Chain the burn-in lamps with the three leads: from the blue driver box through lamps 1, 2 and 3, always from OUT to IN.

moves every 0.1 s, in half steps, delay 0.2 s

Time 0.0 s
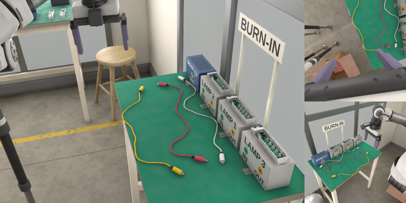C534 R463596449503600503600496505110e410563379

hold
R502500502
R507502507502498500500
R519508515504496499500
R533512524504494499500
R545518534505492497500
R556524546507488496500
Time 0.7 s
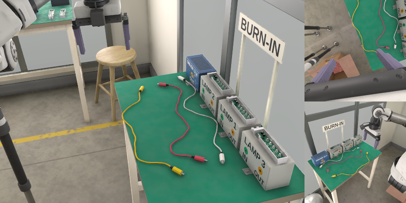C534 R465597451504600504600496507110e412564379

R564530557509486496500e575524526
R573538569507484496500e587528536
R577546580507484496500
R578556593507482496500
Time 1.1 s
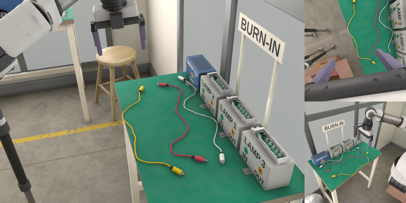C534 R476602460505599510599494514110e424567383

R575564601505480495500
R571572610503478493500
R564580616503478493500
R554584618500478492500
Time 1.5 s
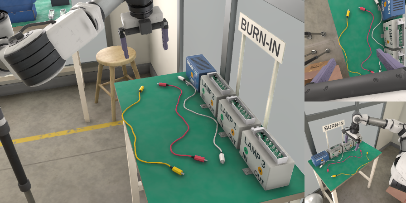C534 R490611475505599514596492525110e444572395

R544588618498476492500
R533586616496476491500
R524586607496478491500e551526590
R516580599496478491500e539518584
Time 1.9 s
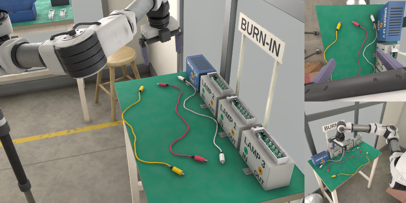C534 R503628499506599516591488540110e461579413

R509574588496478491500
R505564576496482491500
R500554561496484491500
R499540547496488493500
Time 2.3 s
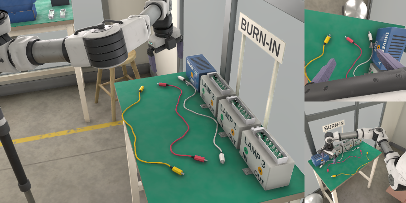C534 R508645521509599513582485555110e470585432

R498526531497492495500
R499514516
R499506506500498500500
hold
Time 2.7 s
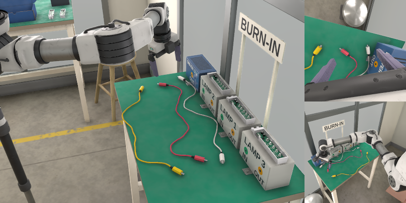C534 R508656533513599511575483564110e473588442

hold
R500498500500500500460
R502500500500500500460
R502500500500500500460
hold
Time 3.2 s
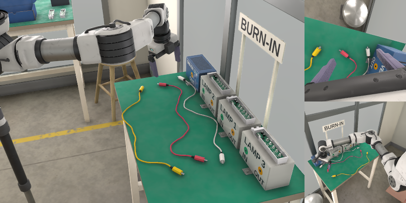C534 R508657534513599511574483565110e474589443

hold
R500500500500500500460
R500500500500500500460
R500500500500500500460
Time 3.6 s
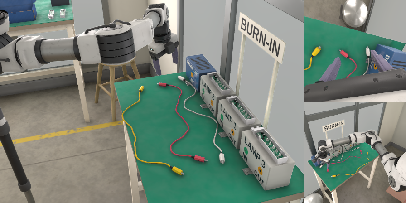C534 R508657534513599511574483565074e474589443

R500500500500500500469
hold
hold
hold
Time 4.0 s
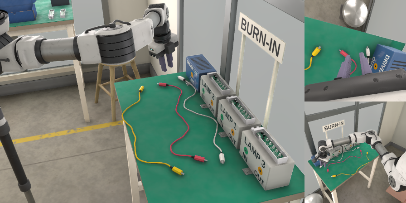C534 R508657534513599511574483565022e474589443

hold
R502502502
R507506503
R513510504
R519514504
R524518507
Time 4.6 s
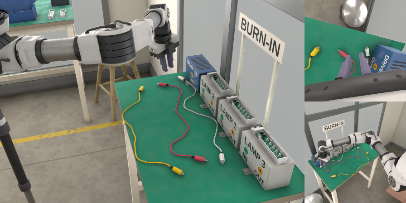C534 R509658535513599511574483565022e474589443

R528522509500502500500
R530524508
R530524508
R528520509
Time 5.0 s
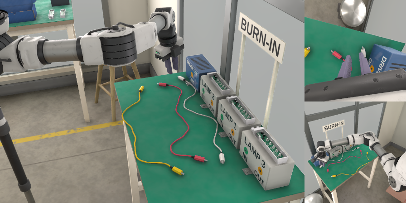C534 R514662536513599511575483565022e474592446

R526516507
R519514504502500498500
R513512504
R509506502
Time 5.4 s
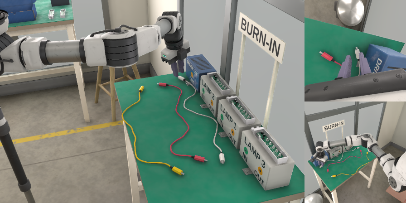C534 R520666538512599511575483565022e475595450

R504502501
R502500500
hold
hold
R502500500500502500500
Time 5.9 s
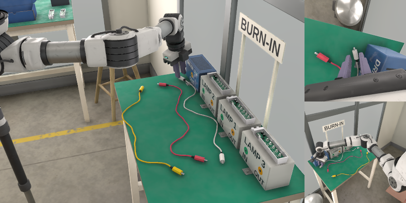C534 R521667538513598512574482564022e475596451

R504502501
R504506501
R504508501
R504508501500502500500
R502510502
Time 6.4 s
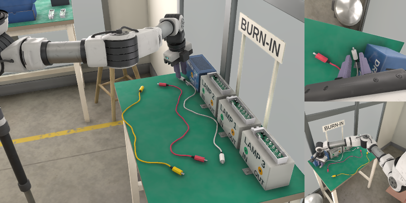C534 R522668538513598512575482564022e475596451

R500512500
R500512500
R500510500
R498512500
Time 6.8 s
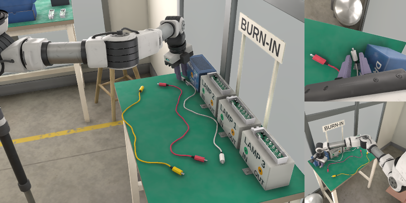C534 R522670538513598511576482563022e475597452

R500512500
R500512500
R500510500
R500500500
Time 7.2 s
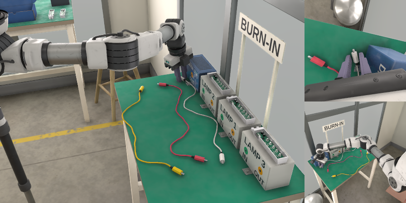C534 R522673538513598511576482563022e475599452

hold
hold
hold
hold
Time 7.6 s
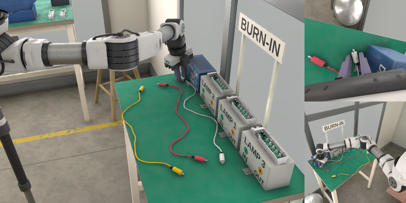C534 R522673538513598511576483563022e475599452

hold
R500500500500500500479
R500502500
hold
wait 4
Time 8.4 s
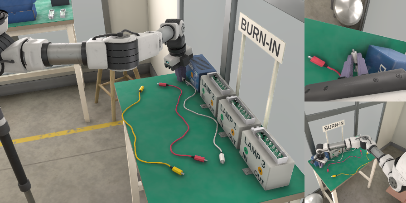C534 R522673538513598511576482563012e475599452

hold
R498496500
R494488499
R487470496502506500500
R483454495504512501500
R487448495508524500500
R491452496512532500500
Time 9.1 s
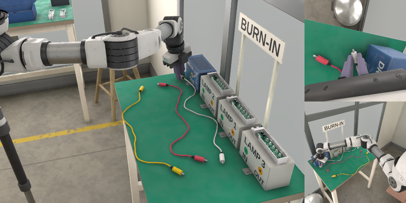C534 R520669538514598512577482561012e475597451

R495468495513536502500
R497482495513538502500
R497494495515538501500
R499498494514538499500
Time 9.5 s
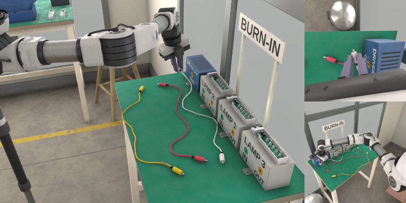C534 R519660537517597516587478543012e474592445

R498500492514538499500
R496500493514538499500
R496500493514538499500
R499500494513538502500
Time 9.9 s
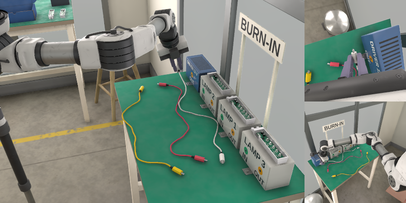C534 R518659535523595521596475511012e474592441

R499502494513538502500
R499500494514538499500
R498500492514538499500
R498500492514538499500
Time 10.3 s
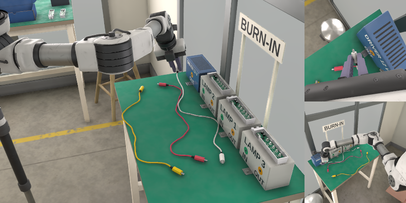C534 R518659534528593523595475482012e473592437

R498500492513538502500
R496500493513538502500
R498498492514538499500e498514488
R498500492514538499500
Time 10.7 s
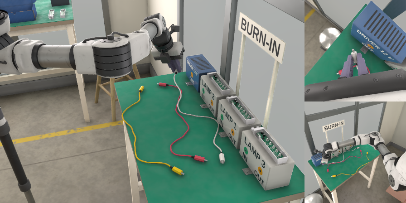C534 R518659533535591523586478454012e472593434

R498500492512538500500
R498500492512538500500
R498498492514538499500
R498500490514538499500
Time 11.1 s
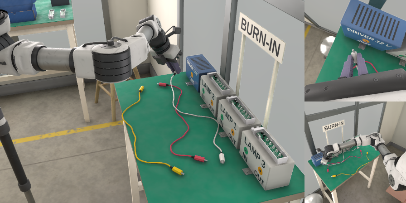C534 R517659531542588521570484431012e472596432

R498504490514538499500
R496510491512538500500
R496516493513538502500
R498520492513536502500
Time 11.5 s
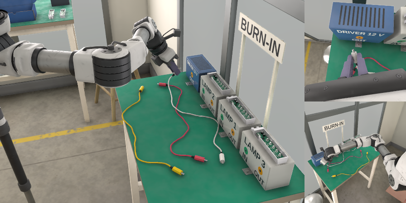C534 R517660529548586518548492413012e471598431

R499518494510528500500
R500512498506518499500
R500506500504508499500
hold
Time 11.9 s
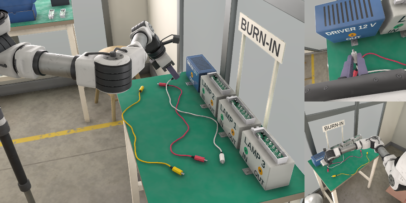C534 R516663528551585514528499404012e471603432

hold
hold
R502500500495500515500
R506500501492502530500
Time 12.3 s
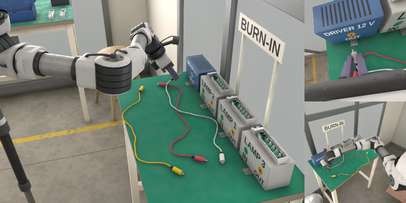C534 R516663528551585513525500403012e471604432

R509500502491502536500
R509502504491500536500
R511500504491500536500
R515500505491500536500
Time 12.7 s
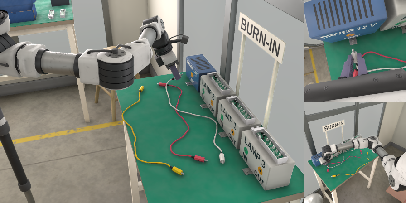C534 R518664528533594508524500403012e473603436

R520500506491500536500
R522500506491500535500
R524498505494500522500
R526498507
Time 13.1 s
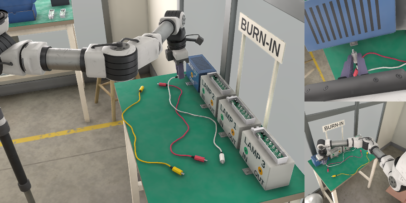C534 R520664529510599502524500403012e475603447

R525498505
R524498505
R520500506
R524498507
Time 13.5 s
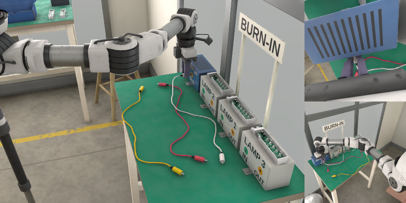C534 R526664530499600500525500403012e475603456

R524496509
R522496508
R524496509
hold
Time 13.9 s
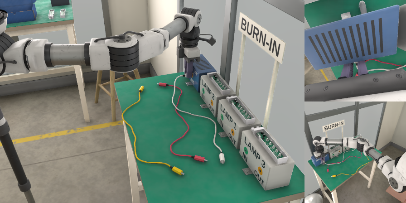C534 R528664530498600498524499403012e475603459

hold
R516498507
R507498505
R502500502
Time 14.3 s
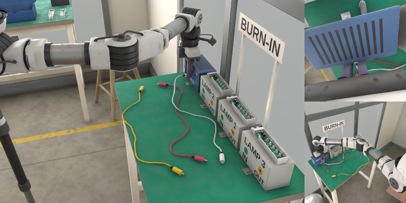C534 R528664530497600498524499403012e475603460

R498500500
R496500501
hold
hold
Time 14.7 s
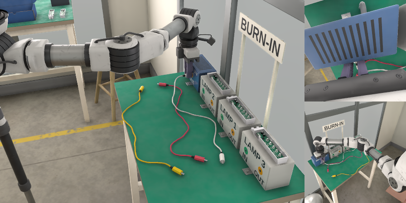C534 R528664530500600499524499403012e476603457

R500500500500500500500
hold
hold
hold
R498500500500500500516
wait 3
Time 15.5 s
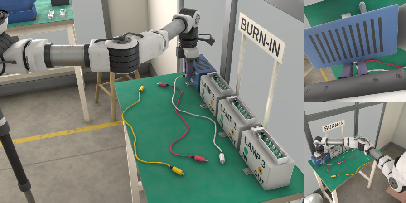C534 R528664530501600500524500403012e475603457

hold
hold
R500500498500500500509
R496496499
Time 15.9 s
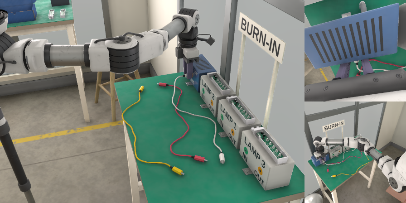C534 R528664530501600500524500403028e475603457

R489490498500500502500
R483476495
R476462491500502500500
R480460480499512494500
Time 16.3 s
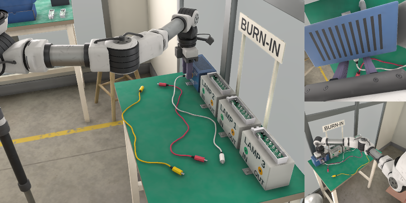C534 R527663530500600500524500403037e475602456

R493466465496522491500
R507480442494530489500
R517492421493536487500
R522498408493538485500
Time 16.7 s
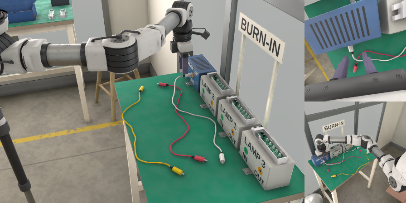C534 R523656526504600499516498401037e475598449

R522500404493536483500
R522500404493536483500
R523498402493536485500
R523498402493536485500
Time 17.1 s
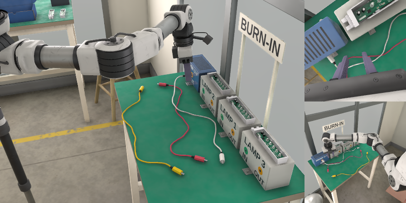C534 R527655508514599491490493401037e473595436

R523500402493536485500e479500445
R523500402493536483500e480500451
R521500402493536483500
R521498402493536483500
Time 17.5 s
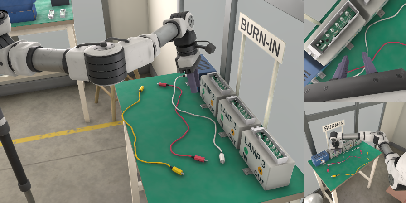C534 R531655490521596483467491406037e469593424

R521498400493536485500
R521498400495538485500
R519498400495538485500
R519506400493536483500
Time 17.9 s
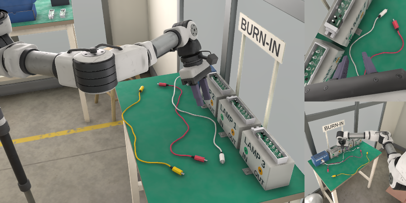C534 R536654467526592471440492421037e464592414

R521516402493536483500
R521530402493536483500
R519540402493536485500
R515544411493536485500
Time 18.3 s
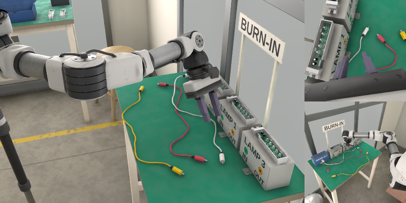C534 R539655448528588461422497437037e460592407

R513540422493536485500
R509528445493528487500
R506514470496520491500
R502506489497510495500
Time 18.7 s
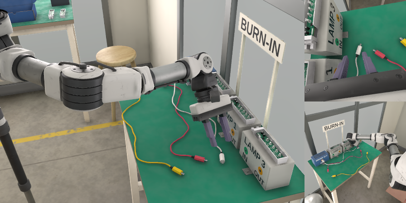C534 R543664427525582449407505463037e458597405

R499502496
hold
hold
hold
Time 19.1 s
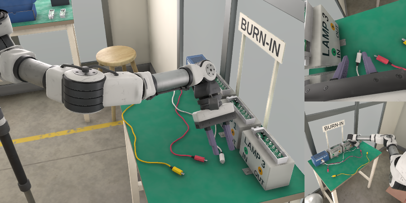C534 R544666423524580444404509472037e459599405

R500504500
R498508500
R496512501500498500500
R496512501
R498512500
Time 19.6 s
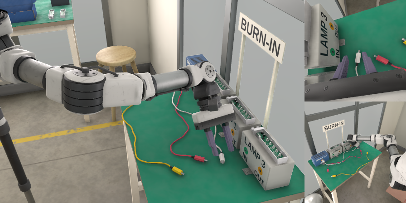C534 R544667423524580444405509472037e458599405

R498510500
R500512500
R500512500
R500512502
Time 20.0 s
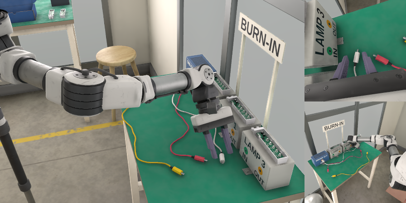C534 R543670423524580445405509471037e458600405

R500512502
R500512500
R500500500
hold
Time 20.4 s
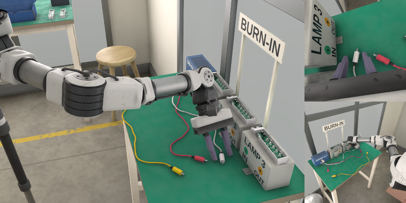C534 R543671423524579444405509471037e458602405

hold
hold
hold
hold
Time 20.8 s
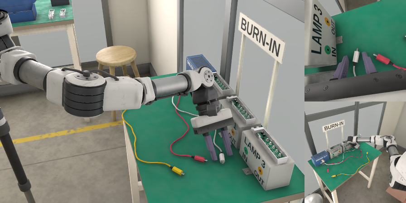C534 R543671423524580445405508471037e458602405

R502502500502500500463
hold
hold
hold
hold
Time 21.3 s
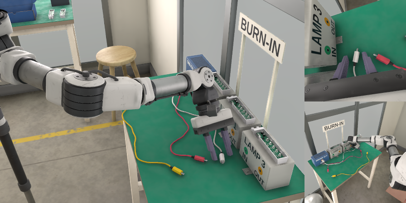C534 R543671423524580445405509471037e458602405

hold
hold
hold
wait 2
R500502500
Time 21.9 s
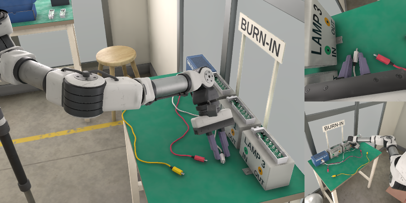C534 R543671423524580445405509471014e458602405

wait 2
R500498500
R500490500500498500500
R500470502498494500500
R499452506498486500500
R498444513498476500500
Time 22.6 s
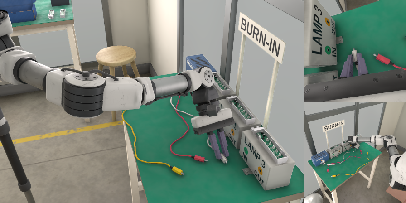C534 R543671423524580445405509471012e458601405

R496446519498468502500
R495460525498462502500
R494476530498462502500
R492490532498462500500
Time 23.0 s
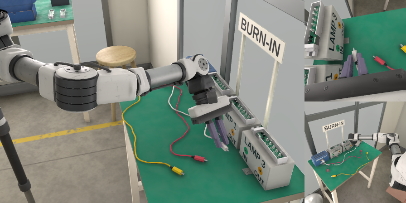C534 R543660426532579449411508456012e455594401

R492498532498462500500
R492502532498460500500
R492500532498460502500
R490500533498462502500
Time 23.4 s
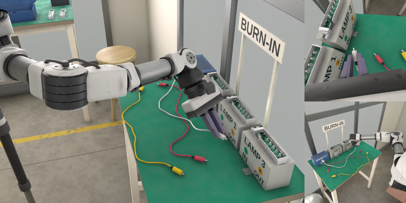C534 R542657431544579457424507435012e451591397

R490500533498462502500
R490502533498462500500
R490500533498462500500
R489500535498462502500
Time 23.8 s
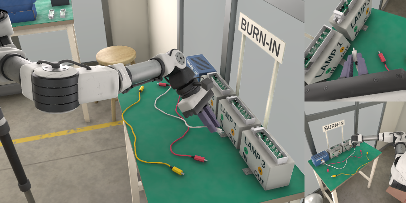C534 R540657439554579471448504415012e447590393

R489500535498462502500
R490502533498460500500e483488487
R490502533498460500500e483490487
R488506533498462502500e488496490
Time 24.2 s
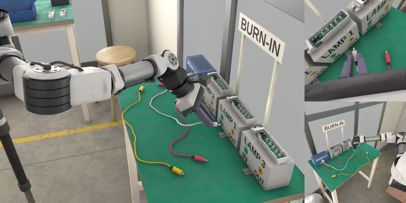C534 R537657446559579486474503404012e444589390

R487510535498462502500e490500492
R488518531498462500500e490502492
R491522524498464500500
R493518518500472500500
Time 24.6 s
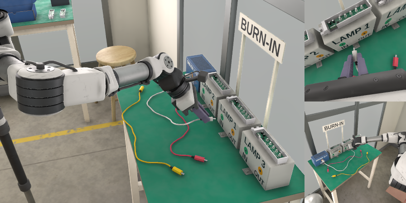C534 R535658453560580502502501400012e441587388

R496510509500480502500
R498504502
hold
hold
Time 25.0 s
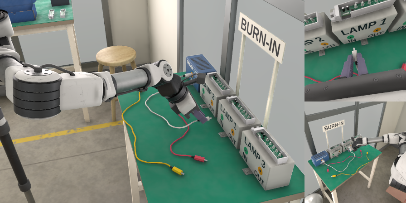C534 R534662457559580513521500402012e440588387

R509502504
R518504507
R526504509
R532502508
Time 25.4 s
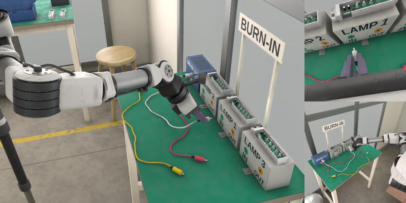C534 R534662457558580515524500403012e440588387

R531500510
R526500507500500498500
R522498506
R519500504
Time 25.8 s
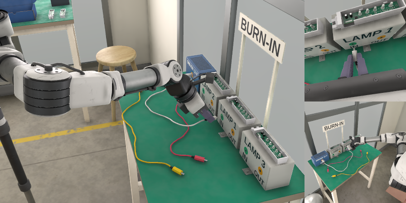C534 R539663459558580514524500403012e445590391

R517500505
R522496506
R524494505
R522494506
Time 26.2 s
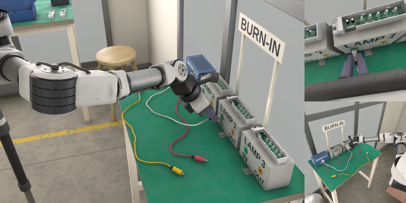C534 R543663460557581514524500403012e447591393

R528496507
R532496508
R535496509
hold
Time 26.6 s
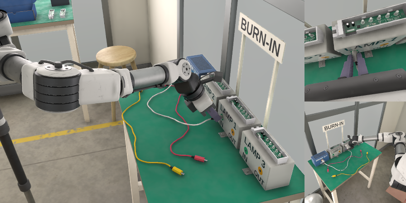C534 R545663460556582514524500403012e449590394

hold
R524496505e500500500
R513498504
R504498501
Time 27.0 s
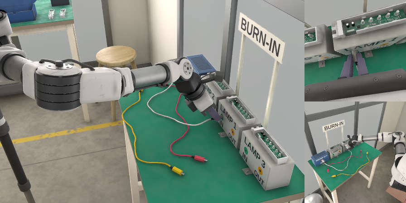C534 R545663460554583513524500403012e449590395

R500498500
R498498500501498496500
hold
hold
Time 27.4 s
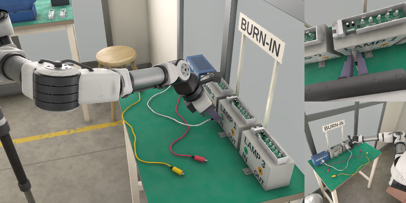C534 R545663460557581514524500403012e448590394

R500498500500500500516
hold
hold
hold
hold
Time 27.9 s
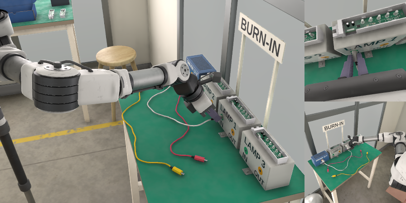C534 R545663460557581514524500403012e448590393

hold
R498500500
R496496499
R491488498
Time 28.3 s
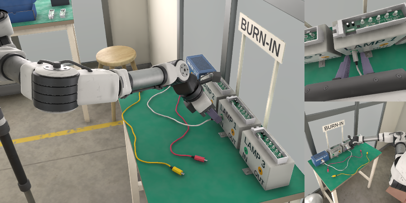C534 R545663460558580514524500403028e447590393

R480472494
R474460491500504500500
R473460479500514500500
R477470466500524500500
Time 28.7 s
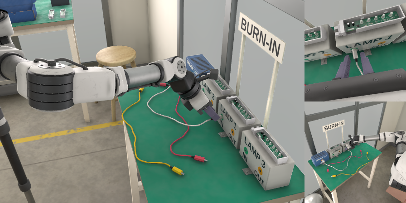C534 R542659459558580514524500403028e446588392

R478482449500530500500
R476496433500534500500
R475510424500536500500
R474522422500538500500
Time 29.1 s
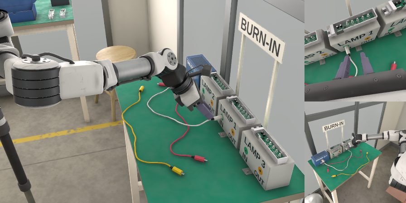C534 R537653451560580504506500400028e441583388

R472538422500538500500
R473548424500536500500e480522484
R476548429500536500500e483522485
R478542439498534500500
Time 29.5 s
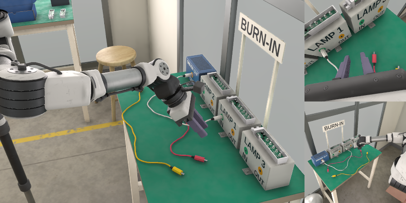C534 R531659435559580488479500402028e434585383

R484528460498528500500
R491514477500518500500
R498504490500510500500
R499502496
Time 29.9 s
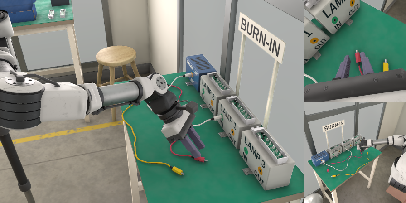C534 R527666424555580475458500409028e432590381

R500500502
hold
hold
hold
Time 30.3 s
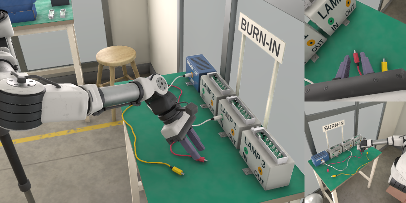C534 R527667423554580473456500410028e432591381

R500506500500496500500
R500514500
R500522500500496500500
R502522500
R500520498500498500500
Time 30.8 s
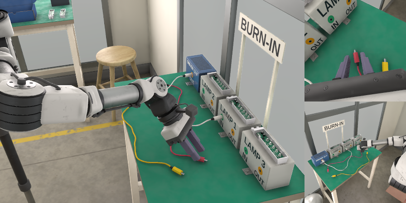C534 R527668423554580474457500410028e432591381

R500514500
R500508500
hold
hold
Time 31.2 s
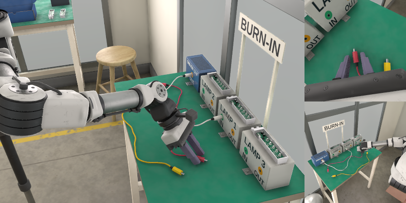C534 R527672423555580475459500409028e432594381

R500506500500500500472
hold
hold
hold
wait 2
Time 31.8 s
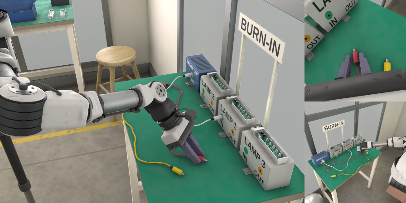C534 R527672423555579475459500409022e432594381

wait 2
R500502498
R502494500
R502474502500494502500
R505452507500486500500
R511440516500476500500e487452498
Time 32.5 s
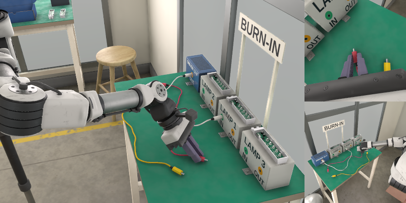C534 R527671423555580475459500409012e432594381

R521442524500468500500
R527454531500462500500
R529472535502460500500
R532492536502460500500
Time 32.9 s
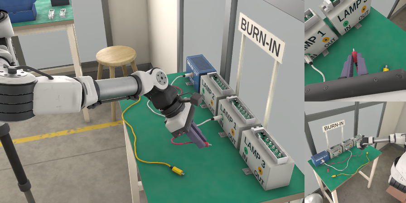C534 R530659427559580486477500403012e430585381

R530510537500462500500
R527522533500462498500
R522526528500464498500
R514520520500470500500e509506504
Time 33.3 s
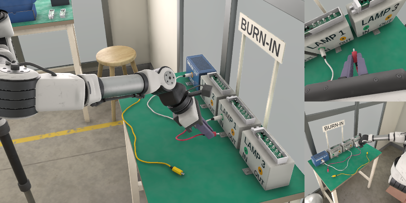C534 R536659435560580503505500400012e431584382

R506512511500480500500e505498503
R503504504
hold
R500500500500500500500
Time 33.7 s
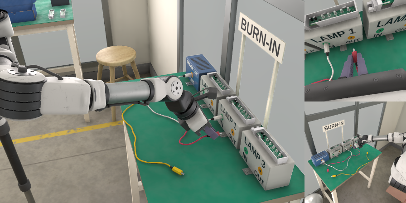C534 R539662438559580514524500403012e434586383

hold
R500500500
R509502502
R517504505
R526506507
R530504508
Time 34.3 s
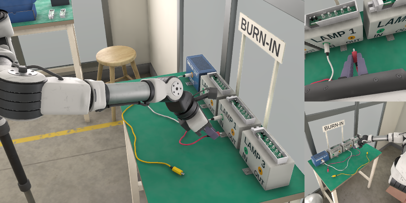C534 R540662439559580514524500403012e434586383

R530502508
R526500507
R522500506
R519498504
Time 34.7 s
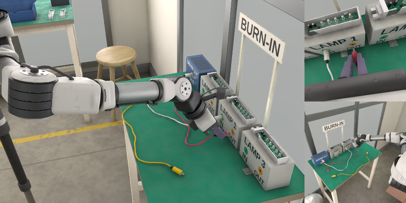C534 R545663440559580514524500403012e439588386

R517500505
R519498504
R520498506
R522498506
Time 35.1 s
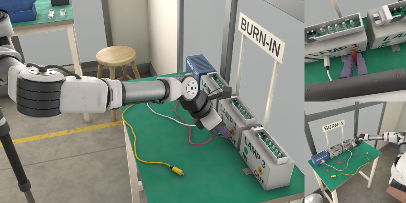C534 R549664441558580514524500403012e442589388

R526498507
R532498508
hold
R532498508
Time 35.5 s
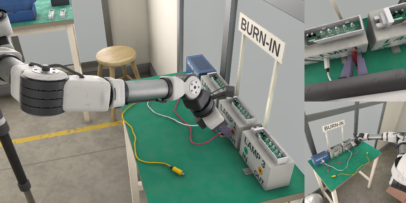C534 R550664441557581514524500403012e443589389

hold
hold
R522498506
R513498502
R504498501
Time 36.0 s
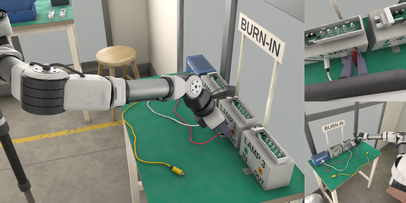C534 R550664441556582514524500403012e444589390

R498498500
R498498500
hold
R498498500
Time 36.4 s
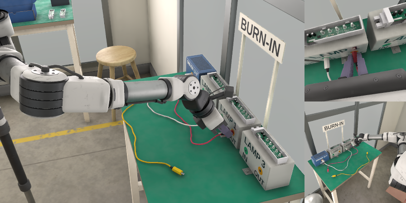C534 R550664441558580514524500403012e442589389

hold
R498498500500498500516
hold
R496498499500500500500
hold
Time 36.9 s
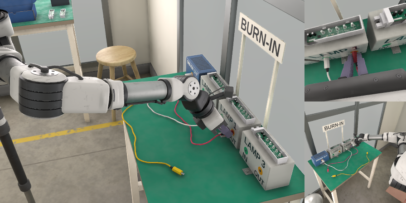C534 R550664441559580515525500403012e442590388

hold
hold
R500500500
R496494499
R491488498
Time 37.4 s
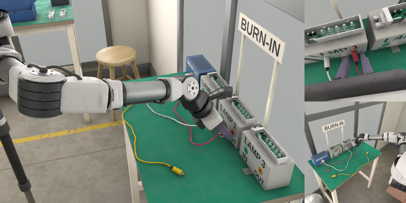C534 R549664441559580514524500403028e442589388

R481472496
R475460495500496500500
R475456505500486500500
R479462518500474500500e482478491
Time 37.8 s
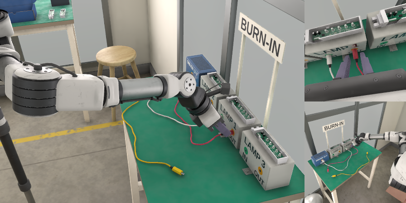C534 R547659440559580515524500403028e440587387

R481478536500466500500
R480492545500462500500
R480500551500462500500
R480500553500462500500
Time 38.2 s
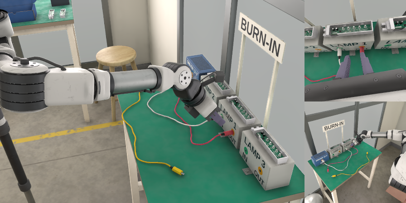C534 R542653445555580525543499410028e436583385

R478500555500460502500
R478500553500460502500
R476502554500460500500
R476502554500460500500
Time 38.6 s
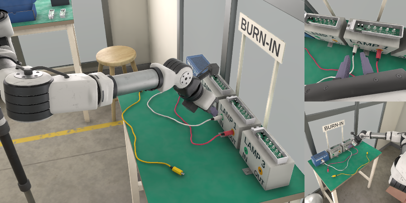C534 R538653455547580538564500423028e437588385

R476500554500462500500
R478500553500462500500
R476500554500460500500
R476500552500460500500
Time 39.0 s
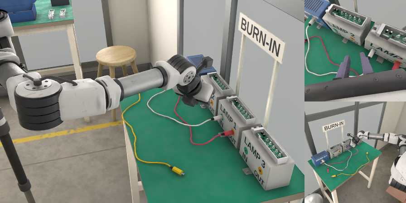C534 R533653467532580551585500447028e440595386

R476502552500462500500
R478500551500462500500
R476500552500462500500
R475500550500462500500
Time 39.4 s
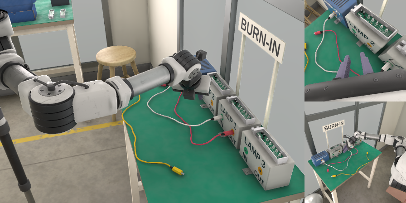C534 R528653478517580558596499473028e445600390

R475500550498460500500
R475500550498460500500
R475500550500462500500
R475500548500462500500
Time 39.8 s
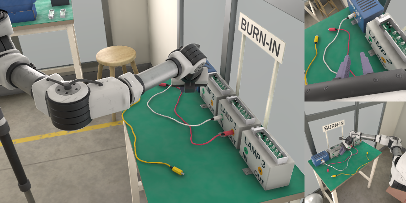C534 R523653489500580560600499501028e452603397

R475500548500462500500
R477500547500462500500
R477500547500462500500
R475500548500460500500
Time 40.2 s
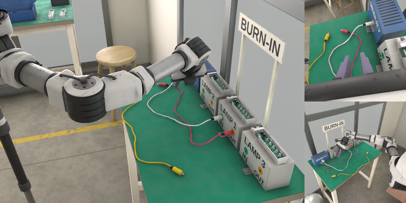C534 R518653498485580558597499525028e458605405

R475500548500460500500
R476500545498462500500
R476500545498462500500
R476502545500462500500
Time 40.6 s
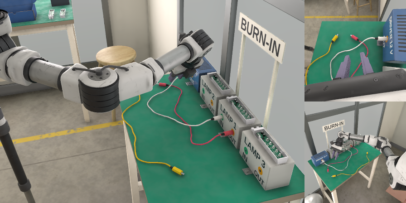C534 R513653507470580551586499552028e465606416

R476512545500460500500
R478522545500462500500
R478536545500462500500
R478546543500462500500
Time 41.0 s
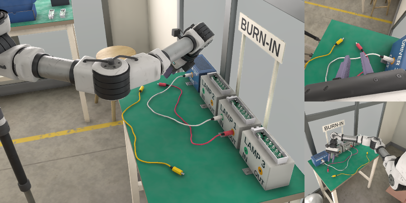C534 R508654518455580539565500576028e471606429

R479548539500460498500
R484540532500462498500
R490526520500472500500
R494514509500482500500
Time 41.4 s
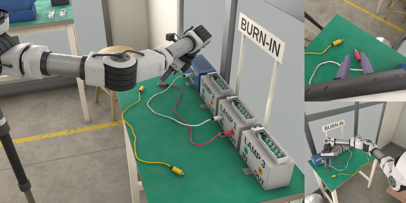C534 R504662526447580527544500590028e474609445

R498506502
hold
R500500500500500500500
hold
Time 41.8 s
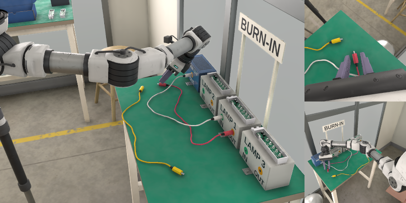C534 R502666528443580518530500595028e475611452

hold
R500506500500498500500
R502514498
R502522498498496500500
R504524497
R502522500
R502518498
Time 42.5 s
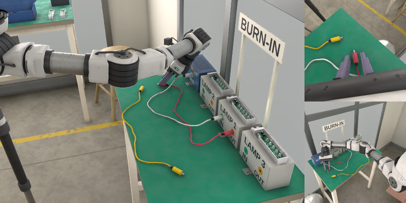C534 R503668528443580518529500596028e474612453

R500510500
hold
hold
R500504500500500500472
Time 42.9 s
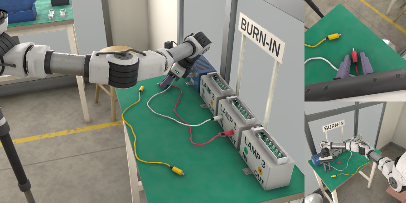C534 R503672528443580516528500596028e474613455

hold
hold
hold
hold
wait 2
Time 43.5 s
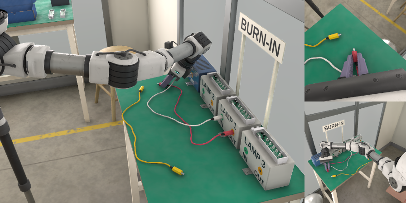C534 R503672528443580516528500596013e474613454

hold
R500500500
R500492500
R500472500500506500500
R500452500500514500500
R504442497500526500500
R507442495500536500500e497468444
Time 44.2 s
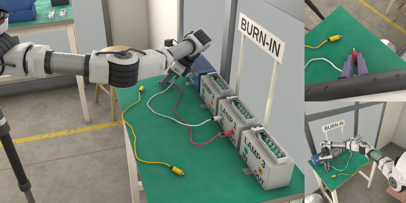C534 R503670528443580517529500596012e474612453

R508456490502540500500e496478440
R510472488502540500500
R510488488500540502500
R512496487500540502500
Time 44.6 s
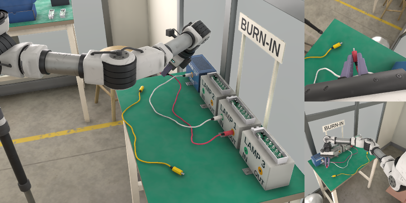C534 R504658527450581532553500585012e474607443

R512500487500540500500
R514500487500540500500
R511500485500540500500
R513500485500540500500
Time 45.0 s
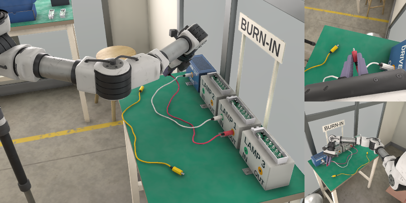C534 R507657524461581545576500565012e471607431

R513500485500540500500
R513500485500540500500
R513502483500540500500
R513500483500540500500
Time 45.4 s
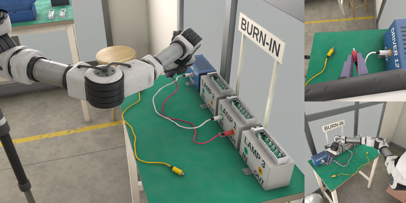C534 R509657522474581553590500544012e467607421

R513500483500540500500
R513500483500540500500
R513500483500540500500
R513500483500540500500
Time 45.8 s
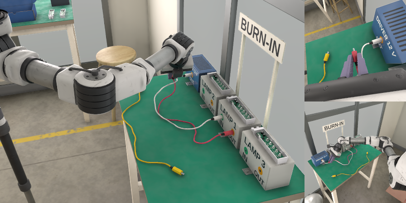C534 R512657518492581559599500513012e463604413

R513500483500540500500
R515500481500540500500
R513498481500540500500
R512500479500540500500
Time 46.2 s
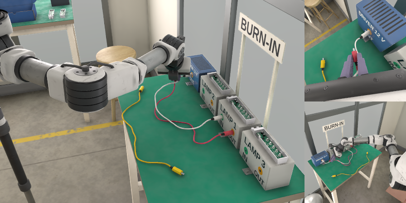C534 R515657514510581558599500483012e460599407

R512498479500540500500
R512500479500540500500
R512500479500542500500
R512500479500542500500
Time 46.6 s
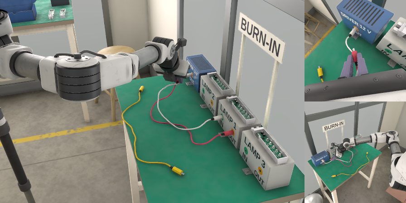C534 R517657510526581553590500456012e457590404

R512500479500540500500
R512500479500540500500
R510500480500542500500
R512502477500542500500
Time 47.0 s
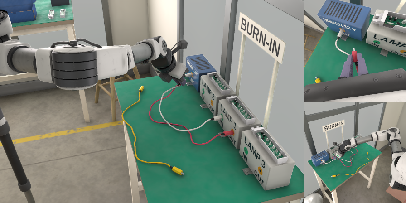C534 R520657506539580545575500434012e456583404

R510508478500540500500
R510514478500540500500
R508520480500540500500
R507524482500540500500
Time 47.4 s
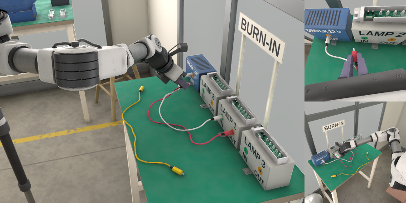C534 R522658501552580530550500413012e457584405

R505520487498532500500
R503514493498520500500
R502506498500510500500
R500502498
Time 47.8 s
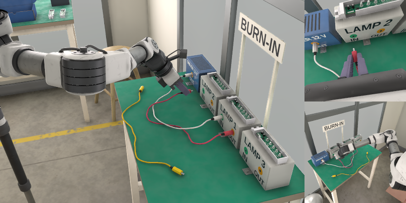C534 R524662498557580516527500404012e459589408

hold
hold
R509502502
R519502504
R528504507
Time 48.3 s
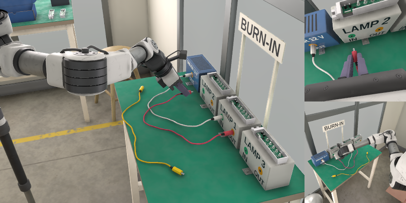C534 R524663498558580514524500403012e460590408

R534502507
R532500506e509500515
R527500505e509498516
R522500506e506496511
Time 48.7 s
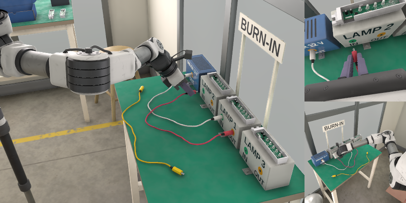C534 R529663499558580514524500403012e462591411

R518500507
R517498505
R519498504
R520498506
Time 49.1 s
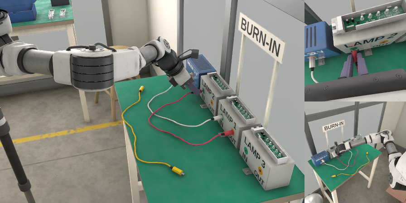C534 R534663500558581514524500403012e463590414

R520498506
R526498507
R530498508
R532498508
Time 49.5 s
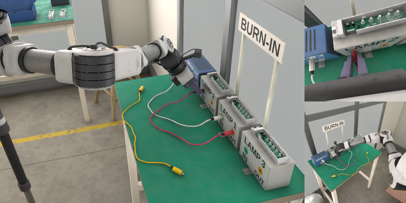C534 R535663500557581514524500403012e464590415

hold
hold
R521498504
R511498502
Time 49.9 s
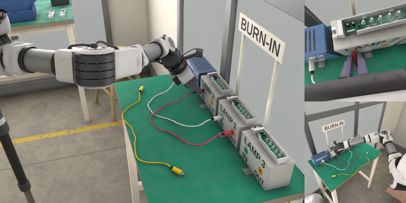C534 R535664500555583513524499403012e464590416

R504498501
R498498498
hold
R498498500
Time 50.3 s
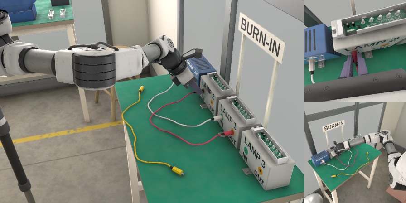C534 R535664500556582514524500403012e464590415

hold
hold
R498498498500500500516
hold
hold
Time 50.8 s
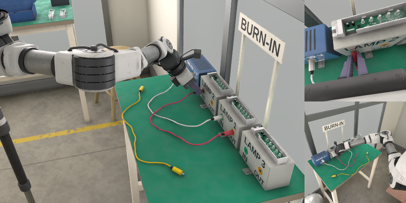C534 R535664500558580514524500403012e464591414

hold
hold
hold
R496498501
R494492499
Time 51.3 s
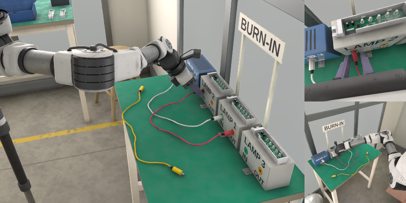C534 R535663500558580514524500403028e464591414

R485480497
R476466495500498500500
R469458498500492500500
R466460505500480500500
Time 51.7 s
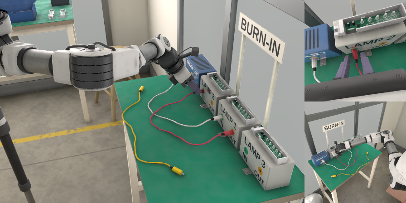C534 R533661500558580514524500403028e463590413

R460472514500470502500
R452486524500462502500e481480477
R447496529500460500500e484486481
R441502530500460500500e487492484
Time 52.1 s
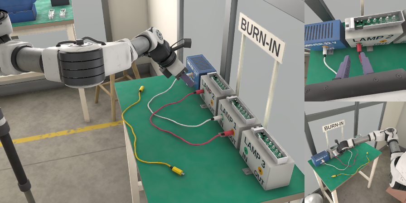C534 R525653501554581523539500408028e459584408

R440502528500460500500e487494484
R439500531500460500500e487490484
R439500531500460500500
R439502531500460502500
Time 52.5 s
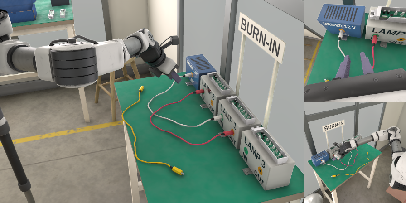C534 R513653508546581538564499423028e456582405

R438506529500460502500
R438516529500460500500
R438530529500462500500
R438542529500460500500
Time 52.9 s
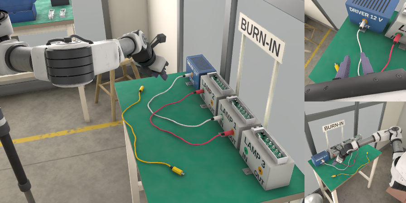C534 R500654514533581549584500445028e454581403

R440548526500460502500e512520508
R447546523500460502500
R460536516500466500500
R475520509500476500500
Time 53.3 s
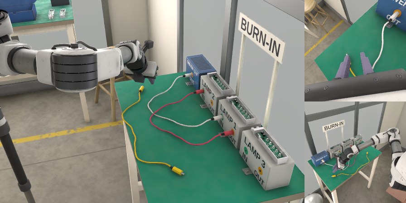C534 R487663520517581557596500471028e456585404

R487508505500486500500
hold
hold
hold
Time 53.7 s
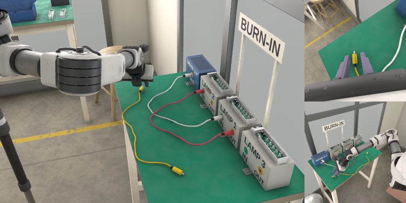C534 R482666522508581559599500487028e458588405

R498506498500510500500
R496514499500518500500
R496520499500518500500
R498522500500512500500
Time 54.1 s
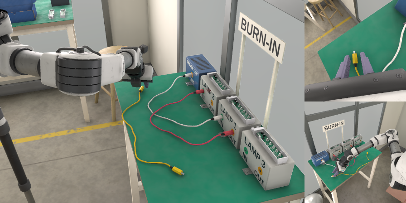C534 R482667521510581558599500484028e458588405

R498522500500506500500
R500516500e502508500
R500508498e500500500
Re500502500
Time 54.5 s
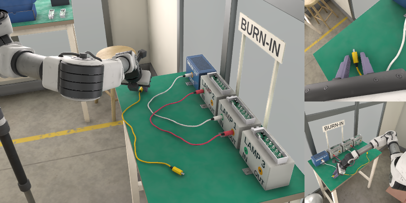C534 R482671522515581557597500475028e458591405

R500508498498500500472
hold
hold
hold
hold
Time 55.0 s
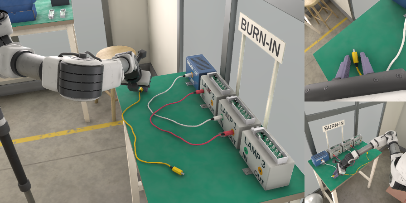C534 R482671522515580558597500475028e458591405

R508508498
hold
hold
hold
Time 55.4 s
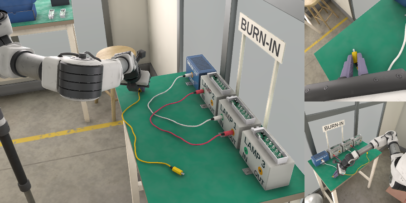C534 R481671522515580558597500475013e458591405

hold
R506502499
R508494498498502500500
R509474496500508500500
R513454491500514500500
R526442476500524500500
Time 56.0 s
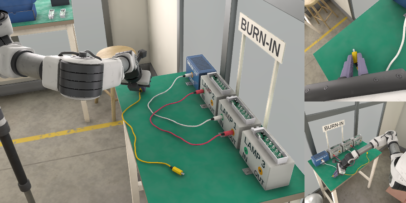C534 R482671521515581557597500474012e458591405

R544442463500532500500
R558454452500536500500e475470474
R564470444500538500500e475478474
R568486442500538500500
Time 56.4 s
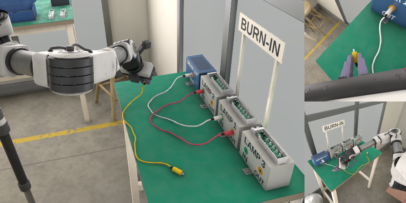C534 R488659516526581553590500456012e454585402

R567498440500538500500
R567500440500538498500
R567500440500538498500
R567500438500538500500
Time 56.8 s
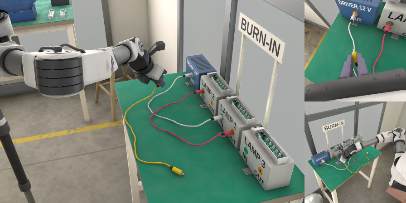C534 R502657503539581544575501434012e450583397

R565502438500538500500
R565508438500538500500e500506498
R564514440500538500500
R558520445500538498500
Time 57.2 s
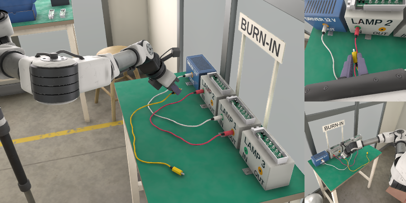C534 R515657492549581534557500418012e448585394

R550526453498536498500
R533520469498528500500
R517512482500518500500
R505504493500510500500
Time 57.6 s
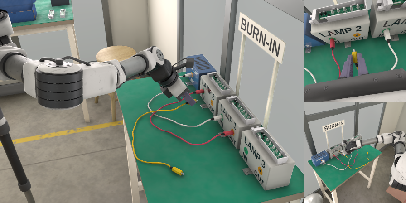C534 R528661480557580518530500405012e449589395

R502502498
hold
hold
R509502502
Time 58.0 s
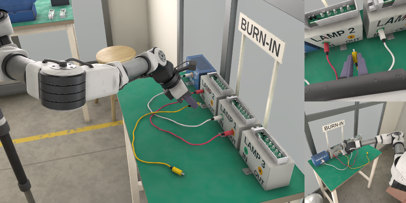C534 R529662478557581514524500403012e450591396

R517504505
R526504509
R532502508
R532502508
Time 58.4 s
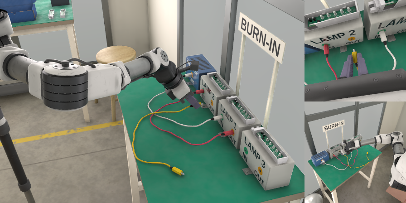C534 R531663479557581514524500403012e451591397

R526500507
R522500506
R519498504
R517500505
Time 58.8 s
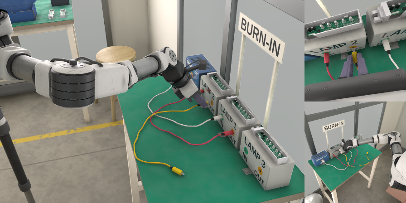C534 R537663480557581514524500403012e454592400

R517500505
R519498504502500498500
R519498504e509494513
R524498505e509494513
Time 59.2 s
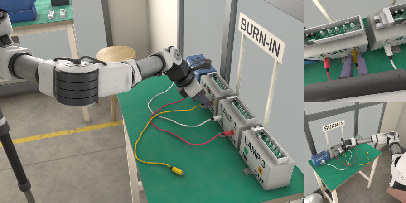C534 R541663481557581514524500403013e456593402

R530498506e508502511
R532498506
hold
hold
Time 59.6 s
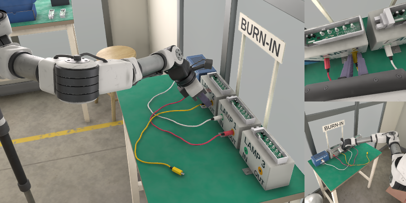C534 R541663481555582514524500403013e457592404

R530498506
R521498504
R511498502
R504498499
R498498498
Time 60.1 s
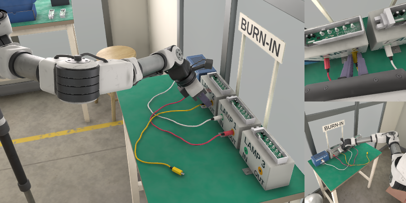C534 R541664481555582514524500403012e457592404

hold
hold
R498498498500500500516
hold
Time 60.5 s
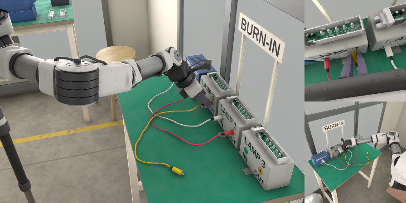C534 R541664481557581514524500403012e456592402

R498498498
hold
R498500500
R496496499
R491488498
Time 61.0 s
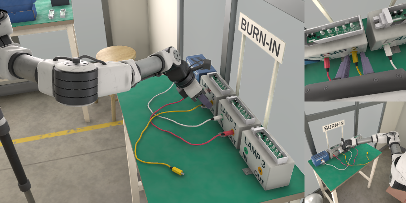C534 R540663481557581514524500403028e456592402

R480472494
R473458489500504500500
R473456475500514500500
R473464458500524500500
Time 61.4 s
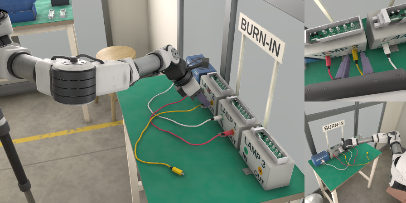C534 R538661480557581514524500403028e454590401

R473478434500530498500
R470492412498534498500
R466498401500536500500e453484460
R465500397500536500500
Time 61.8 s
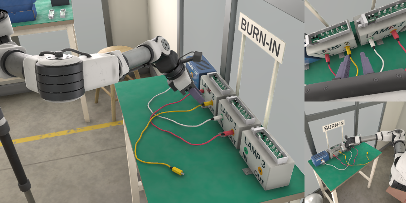C534 R532653472560580506509500400028e449585395

R465502395500536500500
R463504397498536500500
R463512397498536500500
R463522397500536500500
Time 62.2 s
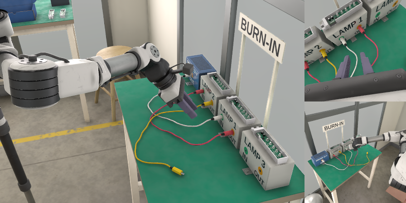C534 R525653451560580490483500401028e438583387

R463536395500536498500e451516469
R462546400500536498500e458520476
R466548409498536500500e467522480
R470542422498534500500e479522488
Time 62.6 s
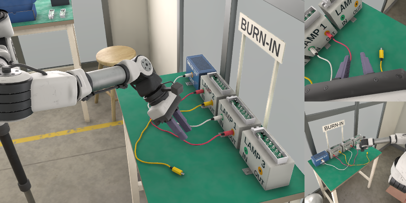C534 R517657429556579475458500409028e427585379

R479528447500528500500
R488514472500518500500
R496504489
hold
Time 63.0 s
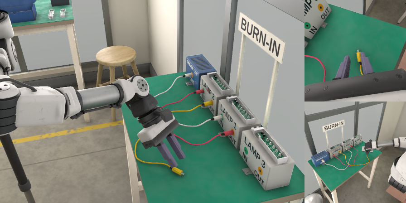C534 R511665413548579462438500421028e422589376

R500500500500502500500
hold
hold
R500506500500496500500
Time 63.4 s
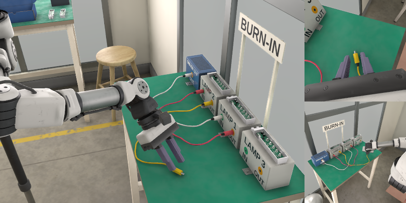C534 R510666412547579460435500424028e422590376

R500514500500492500500
R500522500500492500500
R498524500
R498520500500498500500
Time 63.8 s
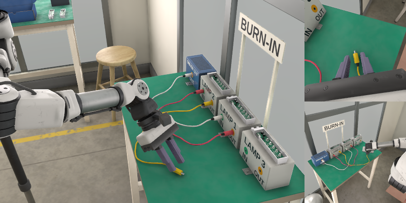C534 R510667412548579461437500422028e421590376

R500516500
hold
hold
hold
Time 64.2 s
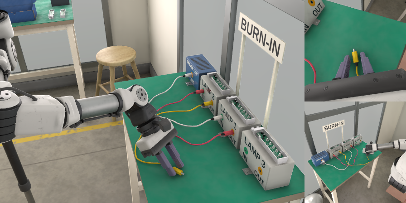C534 R510671412548579462439500421028e421593375

R500504500500500500472
hold
hold
hold
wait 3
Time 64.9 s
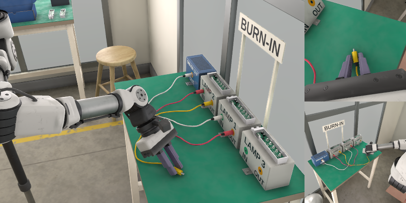C534 R510671412549579462439500421013e421593375

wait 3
R502500500
R502492502
R504472501500494500500
R509452502500488500500
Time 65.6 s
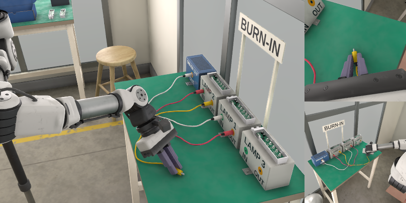C534 R510671412549579462439500421012e421593375

R523440504500478500500
R538442507500468500500e486454501
R549456509500464500500
R555472509500462500500
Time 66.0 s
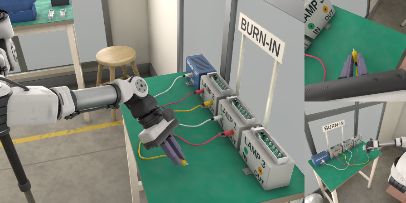C534 R513661413553579468448500414012e419587375

R557486509502462500500
R556494507502464500500
R557500509500464500500
R557502509500464498500e522498510
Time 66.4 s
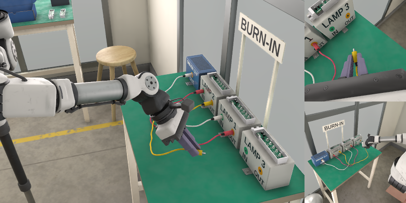C534 R525656414559579484473500404012e419582376

R555506509500462498500
R553512508500462500500
R549522509500464500500
R542526506500466498500
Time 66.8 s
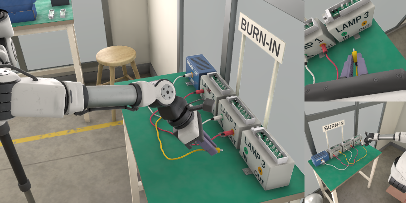C534 R535657416561579498496500400012e423582378

R527520505500472498500
R513510504500482498500
R505502503500490500500
hold
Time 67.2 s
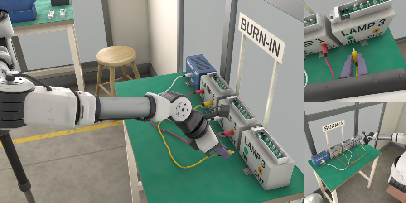C534 R544662417560579513521500402012e428588379

R500500500500500500500
hold
hold
R509502502
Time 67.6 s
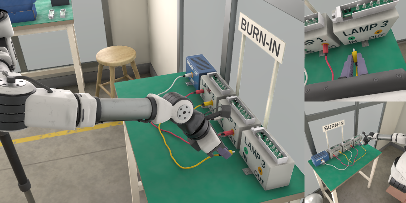C534 R544662418560579515524500403012e428589379

R517506505
R526508509
R531506510
R529502511
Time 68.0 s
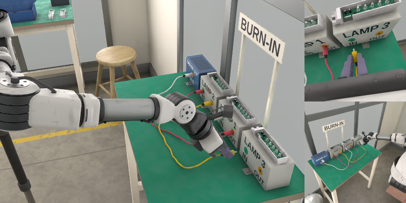C534 R546663418560579515524500403012e430590380

R524500505
R521500504
R519500504
R517500505
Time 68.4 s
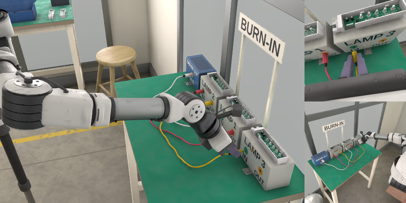C534 R552664420560579515524500403012e435592383

R517498505
R522498506
R524498505
R526498507
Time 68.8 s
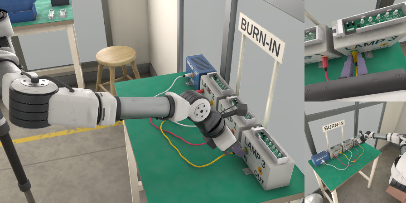C534 R555664421559580515524500403012e438593385

R530498508
R532498508
hold
hold
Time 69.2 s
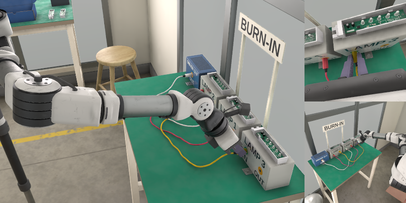C534 R555664421556581514524501403012e439593386

R521498504
R511498502
R504498499
R500498498
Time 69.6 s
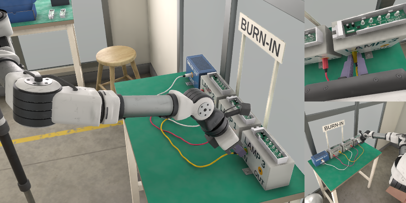C534 R555664421557581515524501403012e439593386

R498498498
hold
hold
R498498500500500500516
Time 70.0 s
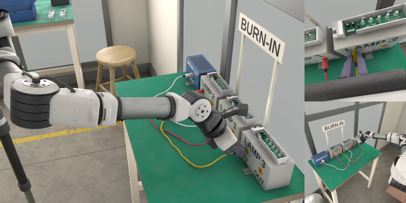C534 R555664421559579515524500403012e438593385

hold
R498498498
hold
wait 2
R500500500500500500527
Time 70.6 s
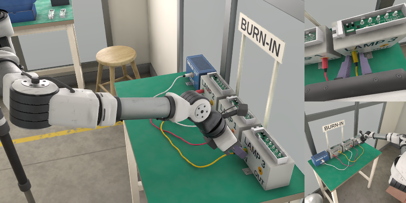C534 R555664420560579515524500403028e438593385

R500496500
R496486499
R485466497
R472448493
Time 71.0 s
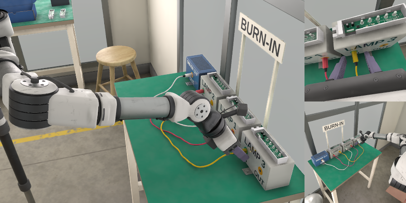C534 R555663420560579515524500403055e437593385

R453432487
R438428484
R436430484
R442440487
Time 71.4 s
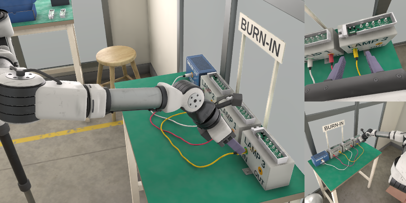C534 R549653419560579515524500403055e431586381

R462458491
R478478494
hold
hold
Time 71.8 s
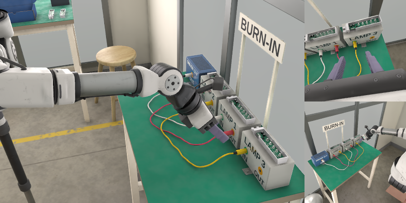C534 R538641416560579514524500403055e420577377

R500500500
hold
hold
hold
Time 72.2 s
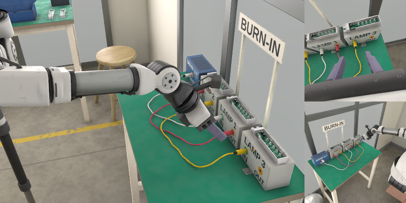C534 R537640416560579515524500403055e419577377

hold
hold
hold
hold
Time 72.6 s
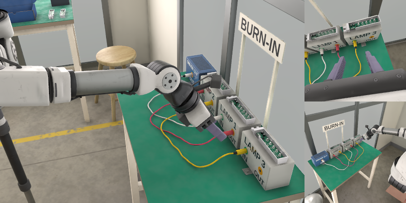C534 R537640416560579515524500403055e419577377

hold
hold
hold
hold
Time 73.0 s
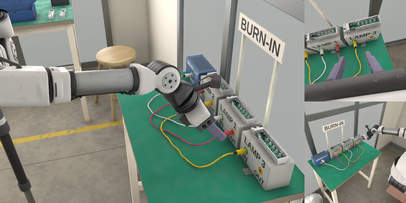C534 R537640416560579515524500403055e419577377

done
